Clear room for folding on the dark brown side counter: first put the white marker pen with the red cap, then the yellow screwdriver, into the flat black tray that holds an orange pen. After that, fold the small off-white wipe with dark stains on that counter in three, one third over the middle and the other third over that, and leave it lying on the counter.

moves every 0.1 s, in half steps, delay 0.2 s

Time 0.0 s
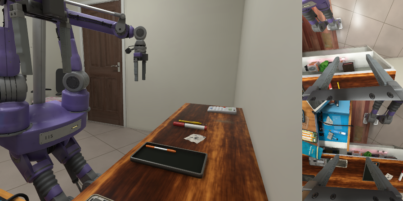C511 R446503347500600500541500591080e372436420 L486520502500600500541500591080e385437498

hold
L506502491
L516506477500500500494
L530512456
L543518437499500498489
L553520423
L559522416499500498495
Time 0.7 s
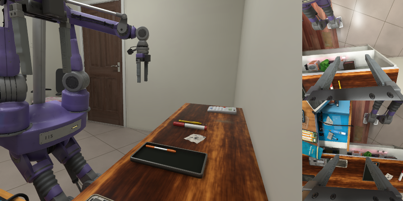C511 R446503347500600500541500591080e372436420 L491522495500600500541500591069e388436499

L560522412
L560522412499500498495
L559524414
L559524414499502498496
L559522414497502497500
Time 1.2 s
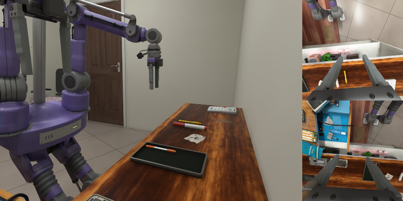C511 R446503347500600500541500591080e372436420 L507528472502600499541500591059e407436499

L559522414497500497495
L559522414499500498500
L560524412499500498495
L559528414499500498500
L556534417499500496495
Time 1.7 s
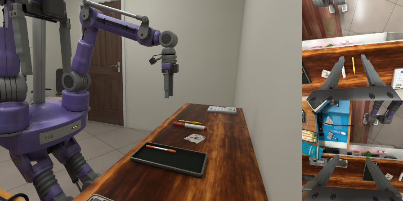C511 R446503347500600500541500591080e372436420 L523534448503600498541500591045e428442491

L552546425
L547556431499500498500
L536554447
L524544465
L513526483499502498500
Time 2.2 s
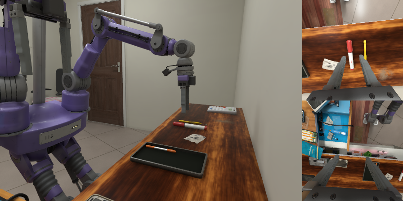C511 R446503347500600500541500591080e372436420 L537546427506600498541499591040e445455479

L503510495499502498497
L500500500498500500500
hold
hold
L500500500
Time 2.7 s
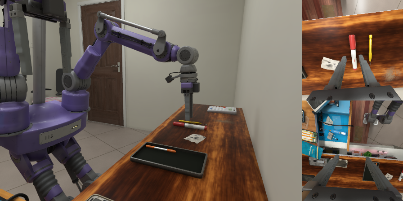C511 R446503347500600500541500591080e372436420 L540551424506600497542500591037e449460475

hold
hold
L504520501
L507540504
L505546503500498500500
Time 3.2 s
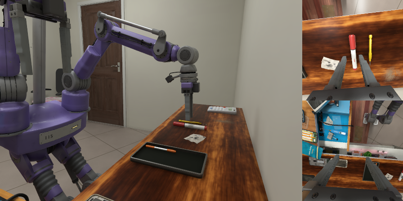C511 R446503347500600500541500591080e372436420 L540551424506600497542500591037e449460475

L502538500
L500522500
hold
hold
L500500500500500500474
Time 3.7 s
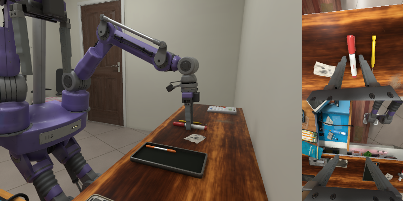C511 R446503347500600500541500591080e372436420 L541561424506600497541500591037e452463474

hold
hold
hold
hold
hold
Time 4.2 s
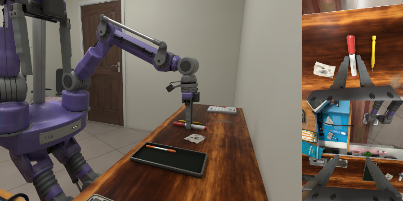C511 R446503347500600500541500591080e372436420 L541561424506600497541500591017e452463474

hold
L500500500500500500494
hold
hold
L497476495
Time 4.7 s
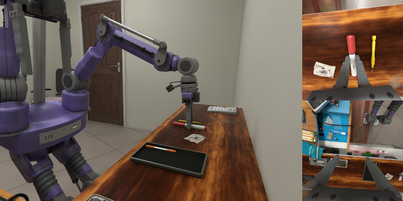C511 R446503347500600500541500591080e372436420 L541561424506600497541500591016e452463474

L494454484
L482446458
L470450430
L461468411
L456490404
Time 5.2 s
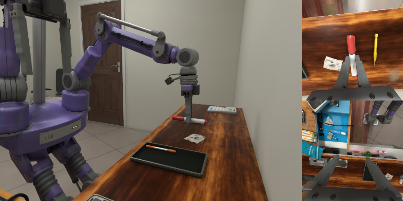C511 R446503347500600500541500591080e372436420 L538551418506600497541500591016e450461474

L455498402
L456500400
L456500400
L455502402
L455500402
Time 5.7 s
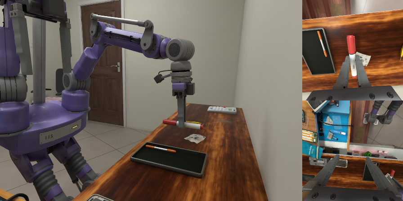C511 R446503347500600500541500591080e372436420 L526549392506600497541500591016e447465464

L457502402
L458510405
L461518411
L470522432
L480522456
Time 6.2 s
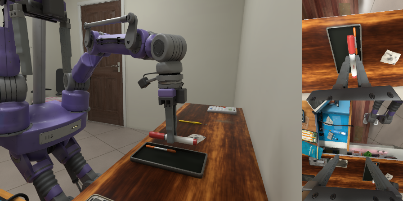C511 R446503347500600500541500591080e372436420 L514550365506600498541500591016e446477449

L491514479
hold
hold
hold
L501512502
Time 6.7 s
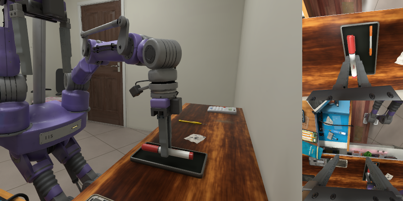C511 R446503347500600500541500591080e372436420 L510554357506600497541500591016e445486443

L503524505
L503526505
L501522502500500500510
L500514500500498500507
hold
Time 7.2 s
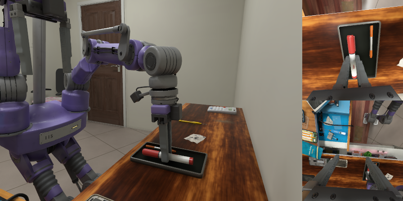C511 R446503347500600500541500591080e372436420 L511558358506600497541500591016e446486443

hold
hold
hold
hold
hold
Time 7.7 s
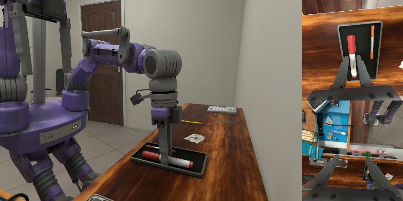C511 R446503347500600500541500591080e372436420 L511560358506600497540500592023e446486443

hold
L501480504
L505458512
L514446535
L524446558501500502503
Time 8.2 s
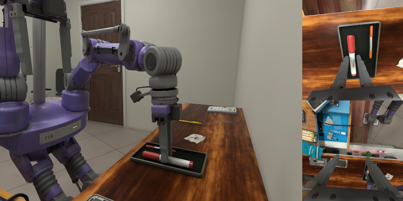C511 R446503347500600500541500591080e372436420 L511557358506600497540500592023e446485443

L532464578
L535486589
L538498594501500502500
L538500592
L538500592501500502500
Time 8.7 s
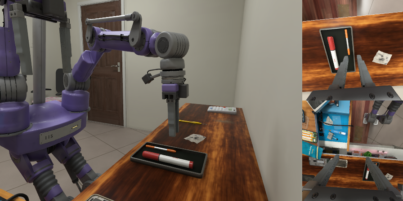C511 R446503347500600500541500591080e372436420 L519547377505600498540500592026e446472454

L536500592
L536500594501500502500
L536500592501500502503
L538500592501500502500
L538500592
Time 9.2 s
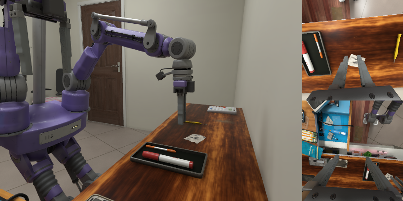C511 R446503347500600500541500591080e372436420 L528547400503600498540500592026e447463466

L538500592503500503500
L536500592
L535508588
L533514581501500502500
L525516562
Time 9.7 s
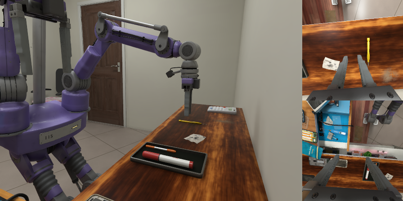C511 R446503347500600500541500591080e372436420 L539547428501600499540500592029e450460475

L516516541
L507510520
hold
hold
hold
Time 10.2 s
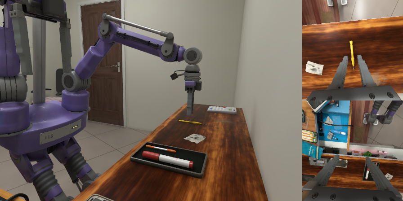C511 R446503347500600500541500591080e372436420 L544551440500600500540500592029e452460480

hold
L500522498
L502542499500502500500
L502546499
L500538500
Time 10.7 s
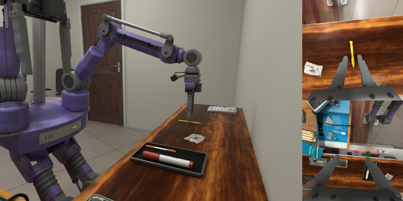C511 R446503347500600500541500591080e372436420 L544554440500600500540500591029e453461480

L500522500
hold
hold
L500500500500500500478
hold
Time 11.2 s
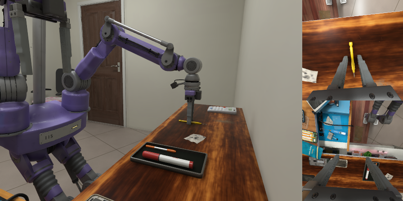C511 R446503347500600500541500591080e372436420 L544561440500600500541500591029e455463479

hold
hold
hold
hold
L500500500500500500497
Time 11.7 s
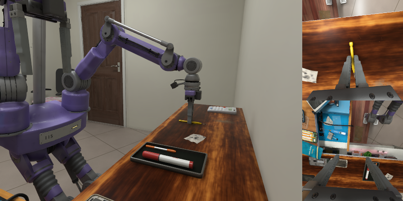C511 R446503347500600500541500591080e372436420 L544561440500600500541500591009e455463479

hold
hold
L497478495
L495456486
L485446463
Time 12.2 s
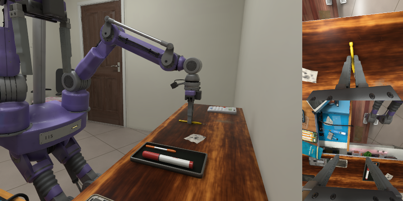C511 R446503347500600500541500591080e372436420 L544560440500600500541500591009e455463479

L475448438
L467466419
L463486410
L460498405
L461500403
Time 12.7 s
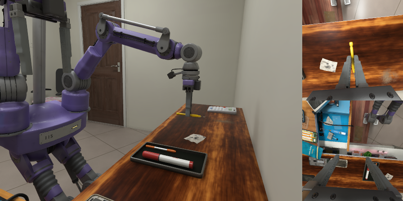C511 R446503347500600500541500591080e372436420 L538549425500600500541500591009e451461476

L461500403
L460500405
L460500405
L460500405
L460502405
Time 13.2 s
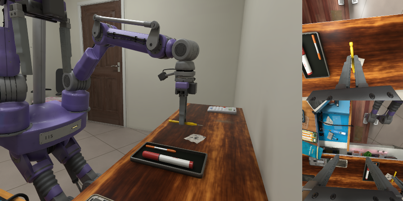C511 R446503347500600500541500591080e372436420 L527548398500600500541500591009e449465465

L462502406
L464510408
L468518417
L475522438498498500500
L484522459
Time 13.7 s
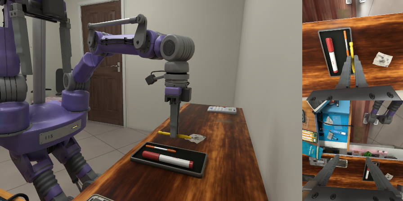C511 R446503347500600500541500591080e372436420 L517550373500600501541500591009e448477452

L493512480
L498504493
hold
L500500502
hold
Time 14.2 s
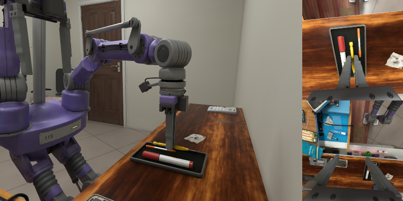C511 R446503347500600500541500591080e372436420 L514553365500600500540500592009e448485446

L500502500
L500514498
L500526498500502500500
L502528500
L502526500500500500506
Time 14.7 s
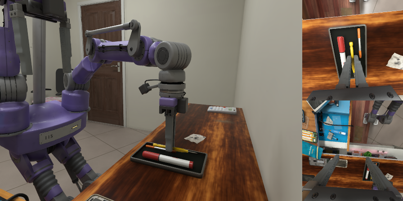C511 R446503347500600500541500591080e372436420 L514556365500600500540500592009e448485446

L500516500
hold
hold
hold
hold
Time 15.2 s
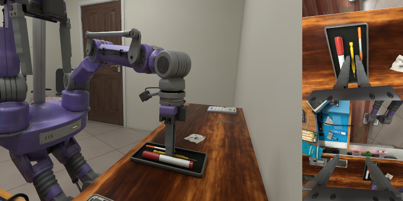C511 R446503347500600500541500591080e372436420 L514560365500600500541500591015e448486446

L501480502
L506458508500504500504
L519446523500512500500
L532444543500518500504
L546460561500522500500
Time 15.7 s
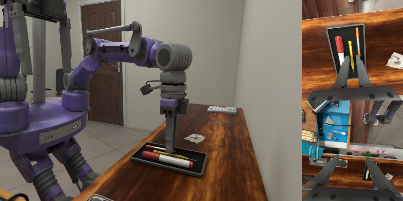C511 R446503347500600500541500591080e372436420 L515554366500600500543500590019e448485446

L556482572500522500504
L559494575500522500500
L559498575500522500503
L556504572502522500500
L552510565502520500500
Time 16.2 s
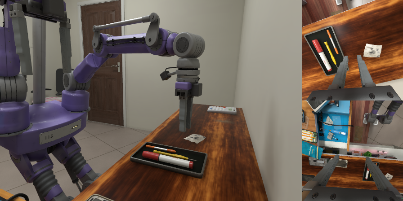C511 R446503347500600500541500591080e372436420 L529547384500600499560500580030e452478454

L539514549500516500500
L526514534500510498500
L512508518500504498500
L503502505500502500503
hold
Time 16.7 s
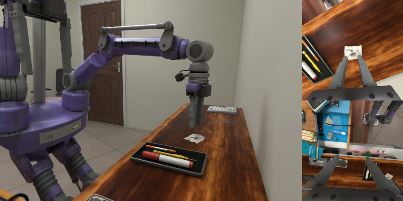C511 R446503347500600500541500591080e372436420 L539550398500600500571500570030e457478461

hold
hold
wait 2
L500518500
L500538498500502500500
L502544499500504500500
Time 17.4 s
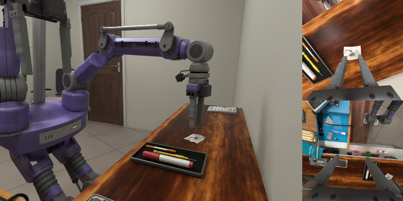C511 R446503347500600500541500591080e372436420 L540550398500600500572500570033e457478461

L502540500
L500534500
L500528500
L500516500
L500510500500500500492
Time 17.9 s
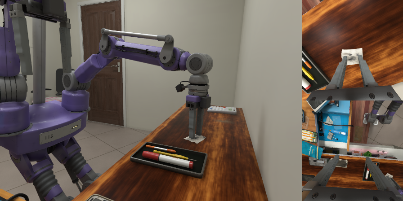C511 R446503347500600500541500591080e372436420 L540560398500600500573500568033e458480460

hold
hold
hold
L502512500502500500495
hold
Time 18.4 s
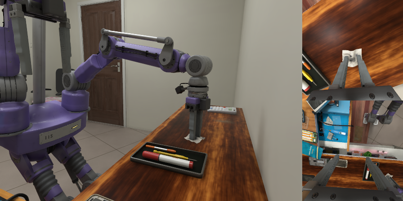C511 R446503347500600500541500591080e372436420 L540561398500600500573500568025e458480460

L502512500500500500493
hold
L502510500500500500496
hold
hold
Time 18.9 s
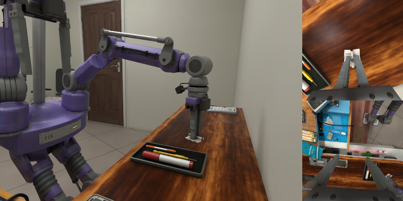C511 R446503347500600500541500591080e372436420 L539561398500600500573500568014e458480460

hold
L502502499500500500505
L502492499500500500516
L502478500
L501468502500500500515
L510476511
L520492520
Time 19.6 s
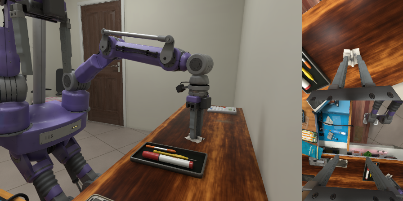C511 R446503347500600500541500591080e372436420 L540559398500600500573500568027e458480460

L522504520
L515510512
L507516506
L501522502
L500522500
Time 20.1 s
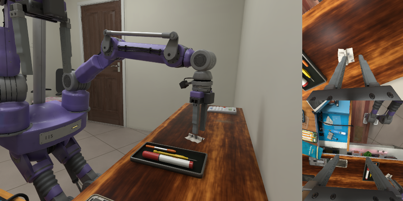C511 R446503347500600500541500591080e372436420 L544556401500600500573500568036e460481461

L500520500
L500514500
L500506500
L500496500
L500486500502500499508
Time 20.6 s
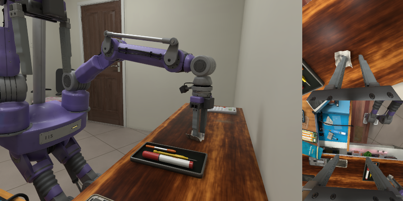C511 R446503347500600500541500591080e372436420 L544561402500600499573501568036e460482461

L500476500
L497472497500500500528
L488478489
L482488483500500500514
L480500482
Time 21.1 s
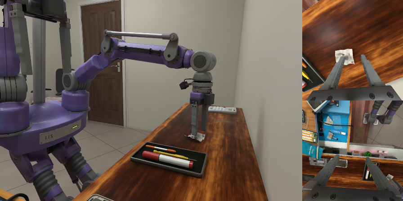C511 R446503347500600500541500591080e372436420 L544556402500600500573500568056e459481461

L483506485
L492506492
hold
hold
hold
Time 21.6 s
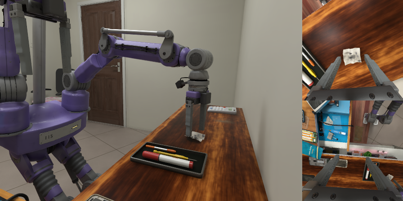C511 R446503347500600500541500591080e372436420 L540556398500600500573500568070e457479460

L498510500500494500492
L499520498500490500500
L499522498500492500500
L500518500
L500512500
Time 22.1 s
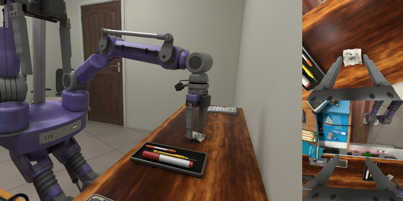C511 R446503347500600500541500591080e372436420 L539559398500600500570500572062e458479460

hold
L500500500
L500498500500500500492
hold
L500500500
hold
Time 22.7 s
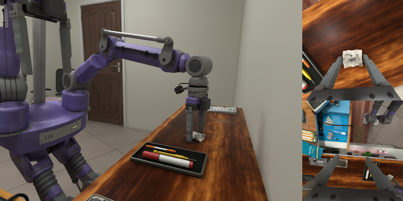C511 R446503347500600500541500591080e372436420 L539561398500600500569500572062e458480460

L500500500500500500495
L500498500
L500496500500500500496
L500494500
L500494500500500500495
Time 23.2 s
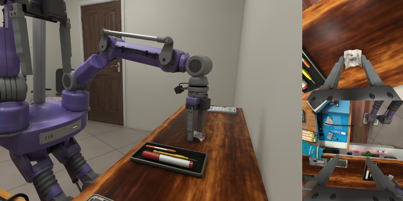C511 R446503347500600500541500591080e372436420 L539560398500600500569500572049e458480460

L500496500
L500496500
L500498500500500500494
hold
L500498500
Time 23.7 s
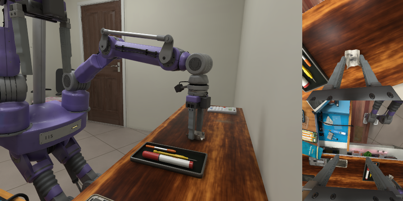C511 R446503347500600500541500591080e372436420 L539559398500600500569500572040e458480460

hold
L500500500
L500500500500500500496
hold
L500500500
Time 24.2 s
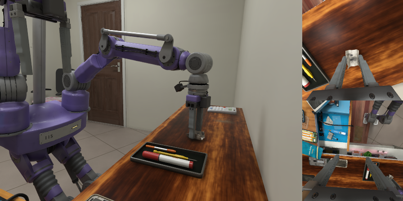C511 R446503347500600500541500591080e372436420 L539559398500600500569500572034e458480460

hold
L500500500502500499513
L500500500509500490500
L500500500517500484509
L500500500520500480500
L500498500519500482490
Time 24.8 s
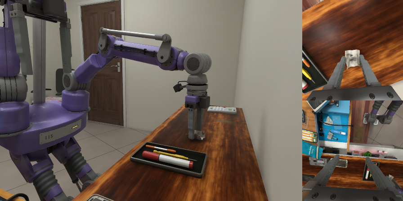C511 R446503347500600500541500591080e372436420 L539559398505600505569493572043e457479459

L499498498517500484490
L499500498516500486490
L497500497517500484490
L497500497517500484491
L495500495514500487500
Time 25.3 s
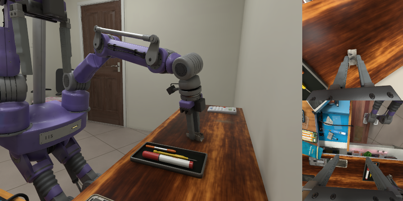C511 R446503347500600500541500591080e372436420 L539559397520596521566471569021e453478455

L497502495508500494500
L497504497500500500500
L498502500495500505500
L498500500495500505500
L500500500497500503503
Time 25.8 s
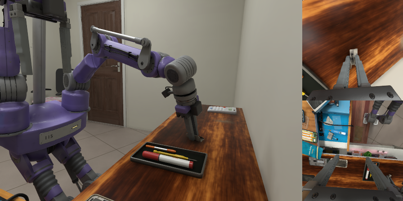C511 R446503347500600500541500591080e372436420 L538559396527592527564462567014e451479452

hold
L500500498500500500497
hold
L500500500500500500493
hold
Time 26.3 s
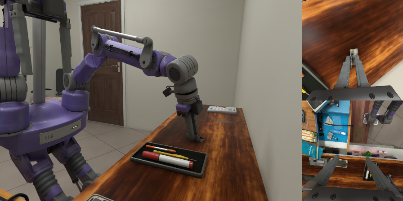C511 R446503347500600500541500591080e372436420 L538559396525593526565464567011e451479453

L500502500500500500510
hold
hold
hold
hold
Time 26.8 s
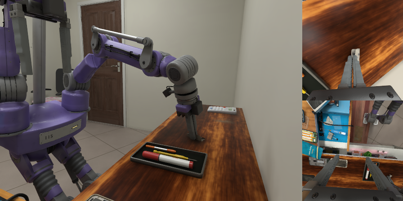C511 R446503347500600500541500591080e372436420 L538559396525593526565464567003e451479453

hold
L500500500500500502500
L500502500492500508500
L498504500481500518500
L498504500478500523500
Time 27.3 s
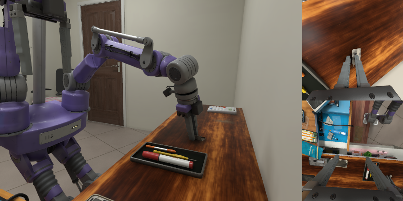C511 R446503347500600500541500591080e372436420 L538559396524594525565466568013e451479453

L500504502478500523500
L500504500476500523500
L500502500476500521510
L500500500486500513500
hold
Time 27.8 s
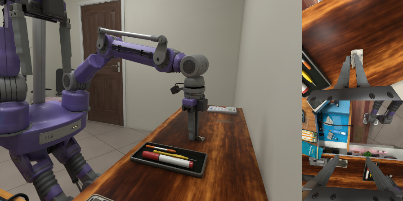C511 R446503347500600500541500591080e372436420 L538560396504600504569494572013e456479458

hold
hold
L502506500
L502510500
L500502500
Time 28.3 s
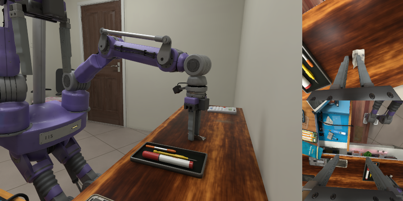C511 R446503347500600500541500591080e372436420 L538560396500600500569500572023e457480459

L500492500498500501508
L500480500494500507500
L500472500489500510500
L500482500
hold
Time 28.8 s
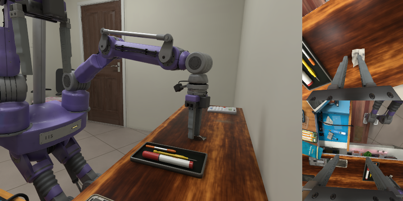C511 R446503347500600500541500591080e372436420 L538558396497600497569504572031e457480460

L500500500
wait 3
L500494500505500497503
L500488500508500494500
L503488503506500493500
L508494508503500495505
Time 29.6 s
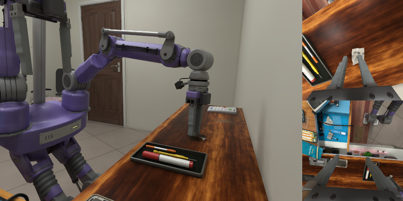C511 R446503347500600500541500591080e372436420 L538556396496600496569505572031e458479460

L510500511
L510504509
L505502505
L501500502
hold
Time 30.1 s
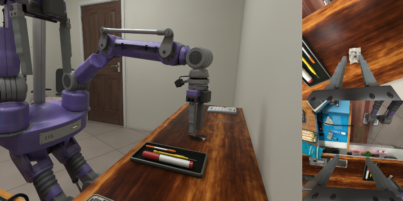C511 R446503347500600500541500591080e372436420 L540555398500600500569500572036e457479461

hold
L499512498
L497522497
L497522497
L499520498
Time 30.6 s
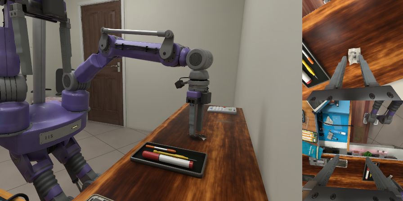C511 R446503347500600500541500591080e372436420 L540556398500600499569500572036e457479461

L499520498
L499520498
L499512498
L499508498
L500500498
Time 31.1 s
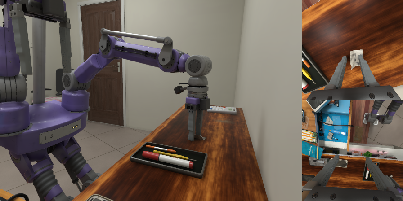C511 R446503347500600500541500591080e372436420 L539561397501600500569500572036e458480460

L500490498500500502500
L500478500497500503500
L500472502497500505500
L500482502497500503500
hold
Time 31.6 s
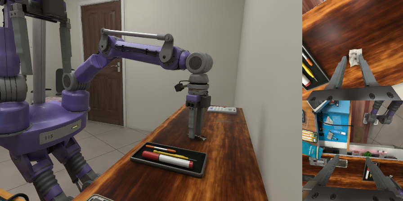C511 R446503347500600500541500591080e372436420 L539558397499600499569501572036e458480460

hold
hold
L503504503500500500504
L505508505500500502500
L503512505497500503500
L501516502
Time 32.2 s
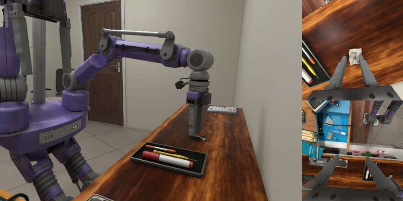C511 R446503347500600500541500591080e372436420 L539556398498600498569503572036e458479461

L500516500497500503500
L500514498497500503496
L502508500497500503500
L503502503495500505496
L503500503487500509500
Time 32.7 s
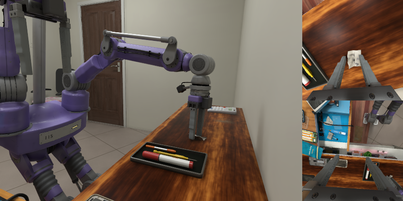C511 R446503347500600500541500591080e372436420 L540560398495600496569507572036e459481461

L503496503481500516493
L505496505480500520500
L507496506480500520490
L507498506481500518500
L508500508483500516494
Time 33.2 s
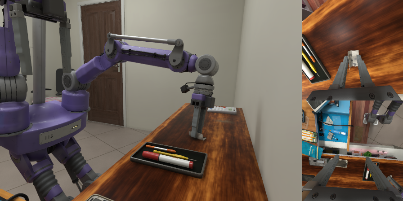C511 R446503347500600500541500591080e372436420 L541560399484597484568523570025e463484464

L508502508486500513500
L506502508489500510500
hold
hold
hold
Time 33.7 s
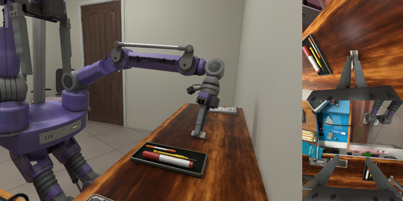C511 R446503347500600500541500591080e372436420 L543559401471591470563541565008e468491467

L500504500500500500497
hold
hold
hold
L500502500500500500506
hold
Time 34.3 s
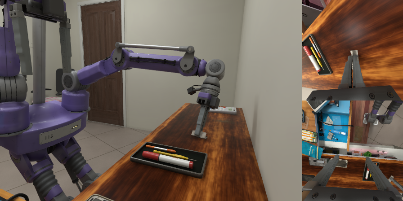C511 R446503347500600500541500591080e372436420 L543559401471591469563542565002e469492468

hold
hold
L500504498502500500510
hold
L502508500
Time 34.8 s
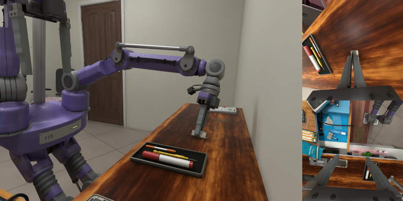C511 R446503347500600500541500591080e372436420 L543559401471590469563543565012e469492468

hold
L502504500506500493500
L502498500517500484500
L500490498525500475500
L500480500528500472500
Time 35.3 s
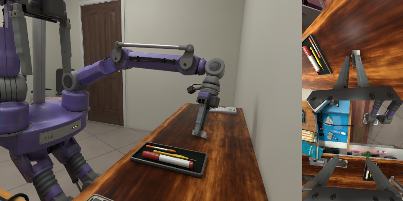C511 R446503347500600500541500591080e372436420 L543559401472591471564540566015e468491467

L500476500530500473500
L500478500530500473500
L499484498522500479500
hold
L501498502503500497500
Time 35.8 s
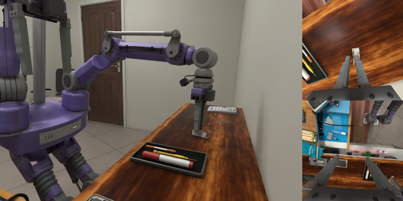C511 R446503347500600500541500591080e372436420 L543554401497600498569504572015e460481462

hold
hold
L503504503494500507507
L506506508489500512500
L506510508483500516500
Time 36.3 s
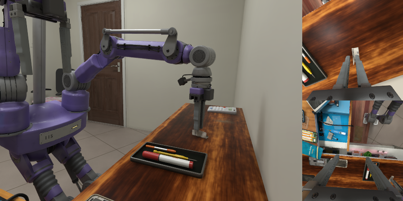C511 R446503347500600500541500591080e372436420 L543553401500600500569500572015e459479462

L503516503481500518500
L502520500481500518500
L500522500483500516500
L500518500486500513500
L500514500489500512494
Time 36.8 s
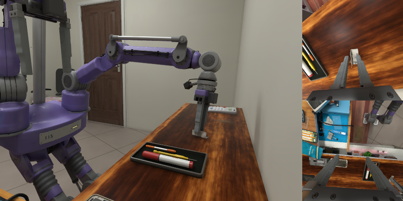C511 R446503347500600500541500591080e372436420 L544557402486598486568520571022e464485465

L501508502487500511500
L503502505486500513494
L503504505489500512500
L505504503492500508497
L505504505495500505500
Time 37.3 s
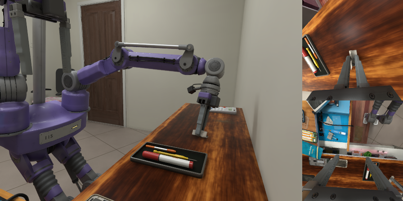C511 R446503347500600500541500591080e372436420 L544559403473592472564538566012e468491467

L503504503
L503506503
hold
L503506503502500499497
hold
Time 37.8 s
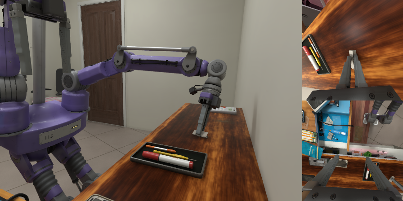C511 R446503347500600500541500591080e372436420 L545559403470590469563543565008e470495468

L502504500500500500506
hold
hold
L502504500502498499500
hold
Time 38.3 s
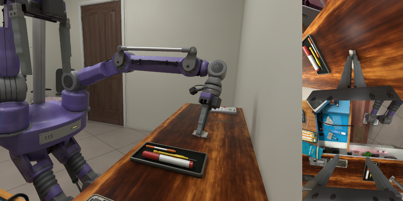C511 R446503347500600500541500591080e372436420 L545559403470590469563543565005e470495468

hold
L502504500500500500510
hold
L509506506503500497500
L509500506514500487500
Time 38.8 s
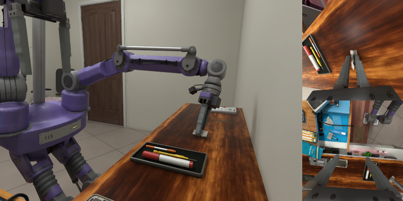C511 R446503347500600500541500591080e372436420 L544559403470590469563543565014e470495468

L507492506524500477500
L500482500527500474500
L498476500528500472500
L498478500528500472500
L500482500527500474500
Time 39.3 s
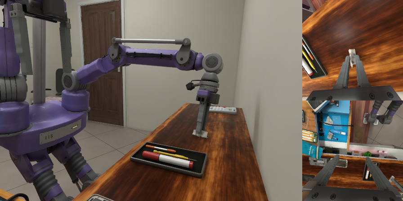C511 R446503347500600500541500591080e372436420 L545557404485598484568522570015e466488466

L500488498517500484500
L500496498506500493500
hold
hold
L497500497500500500491
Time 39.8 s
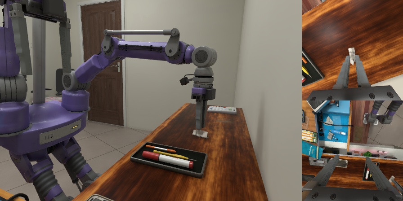C511 R446503347500600500541500591080e372436420 L545553403500600500569500572015e460480462

L493500494
L493504494
L497506497
L500510500
L501512502
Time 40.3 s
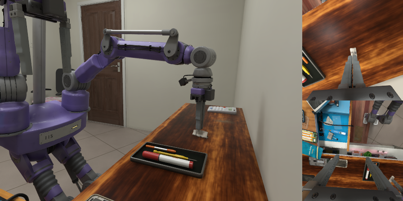C511 R446503347500600500541500591080e372436420 L544554402500600500569500572002e459480462

L505514505
L507516506
L507518506
L503518505
L501518502
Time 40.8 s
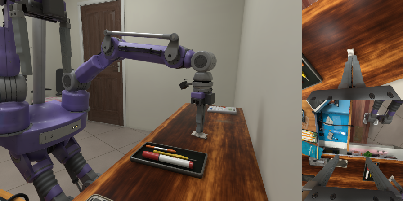C511 R446503347500600500541500591080e372436420 L545557403500600500569500572002e460481462

L500518500
L500512498
L500508498
L500498500
L500484500
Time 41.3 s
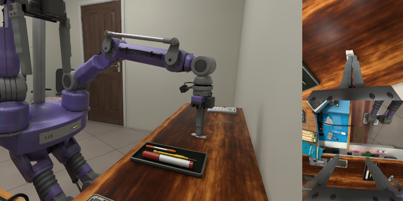C511 R446503347500600500541500591080e372436420 L545560404501600500569500572002e460481462

L500472498
L500470500
L500482500
L500494500
hold
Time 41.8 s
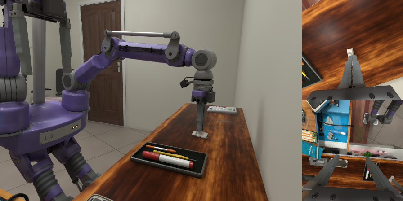C511 R446503347500600500541500591080e372436420 L545556404500600500569500572002e460481462

hold
L486500505500500500507
L475504510
L481516510
L495526505
L502530500
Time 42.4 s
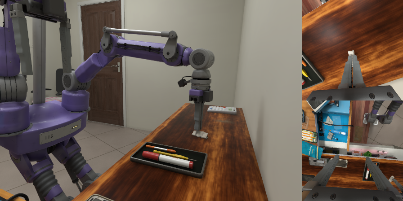C511 R446503347500600500541500591080e372436420 L543555405500600500569500572007e458476464

L500526498
L498514500
L500506500
L502484500
L505462497
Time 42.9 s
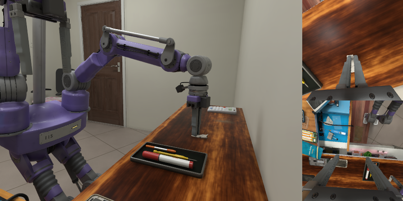C511 R446503347500600500541500591080e372436420 L542560405501600500569500572008e458476464

L520468480
L533490467
L525514475
L511528490
L500530500500500500500
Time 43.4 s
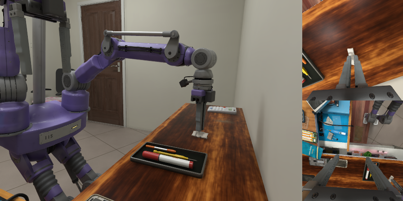C511 R446503347500600500541500591080e372436420 L546555402500600500569500572008e461484461

L500526502
L500516500
hold
hold
L500486500
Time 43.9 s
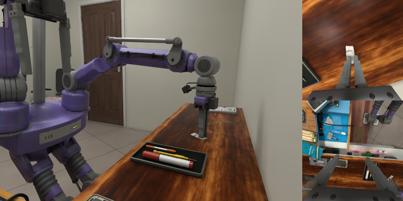C511 R446503347500600500541500591080e372436420 L547560401500600500569500572008e462487460

L496462499500500500525
L485438500
L472424503500500500540
L460416502500500500540
L456418501500500500540
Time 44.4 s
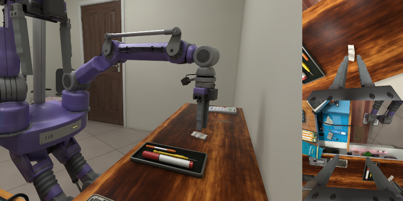C511 R446503347500600500541500591080e372436420 L545551401500600500569500572032e461484460

L465434501500500500527
L477456502
L489478501
hold
hold
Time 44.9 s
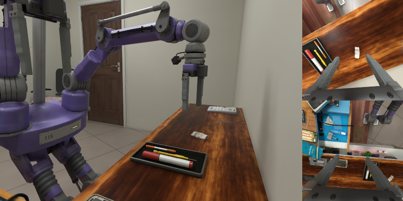C511 R446503347500600500541500591080e372436420 L536534401500600500569500572080e453471464

hold
hold
hold
hold
hold
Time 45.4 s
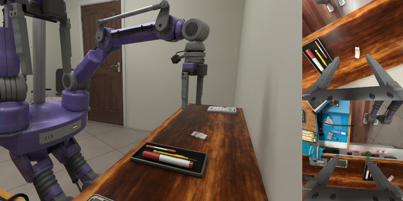C511 R446503347500600500541500591080e372436420 L536533401500600500569500572080e453470464

hold
hold
hold
hold
hold
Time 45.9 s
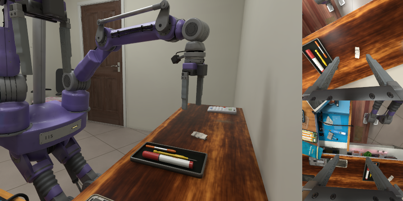C511 R446503347500600500541500591080e372436420 L536533401500600500569500572080e453470464

done
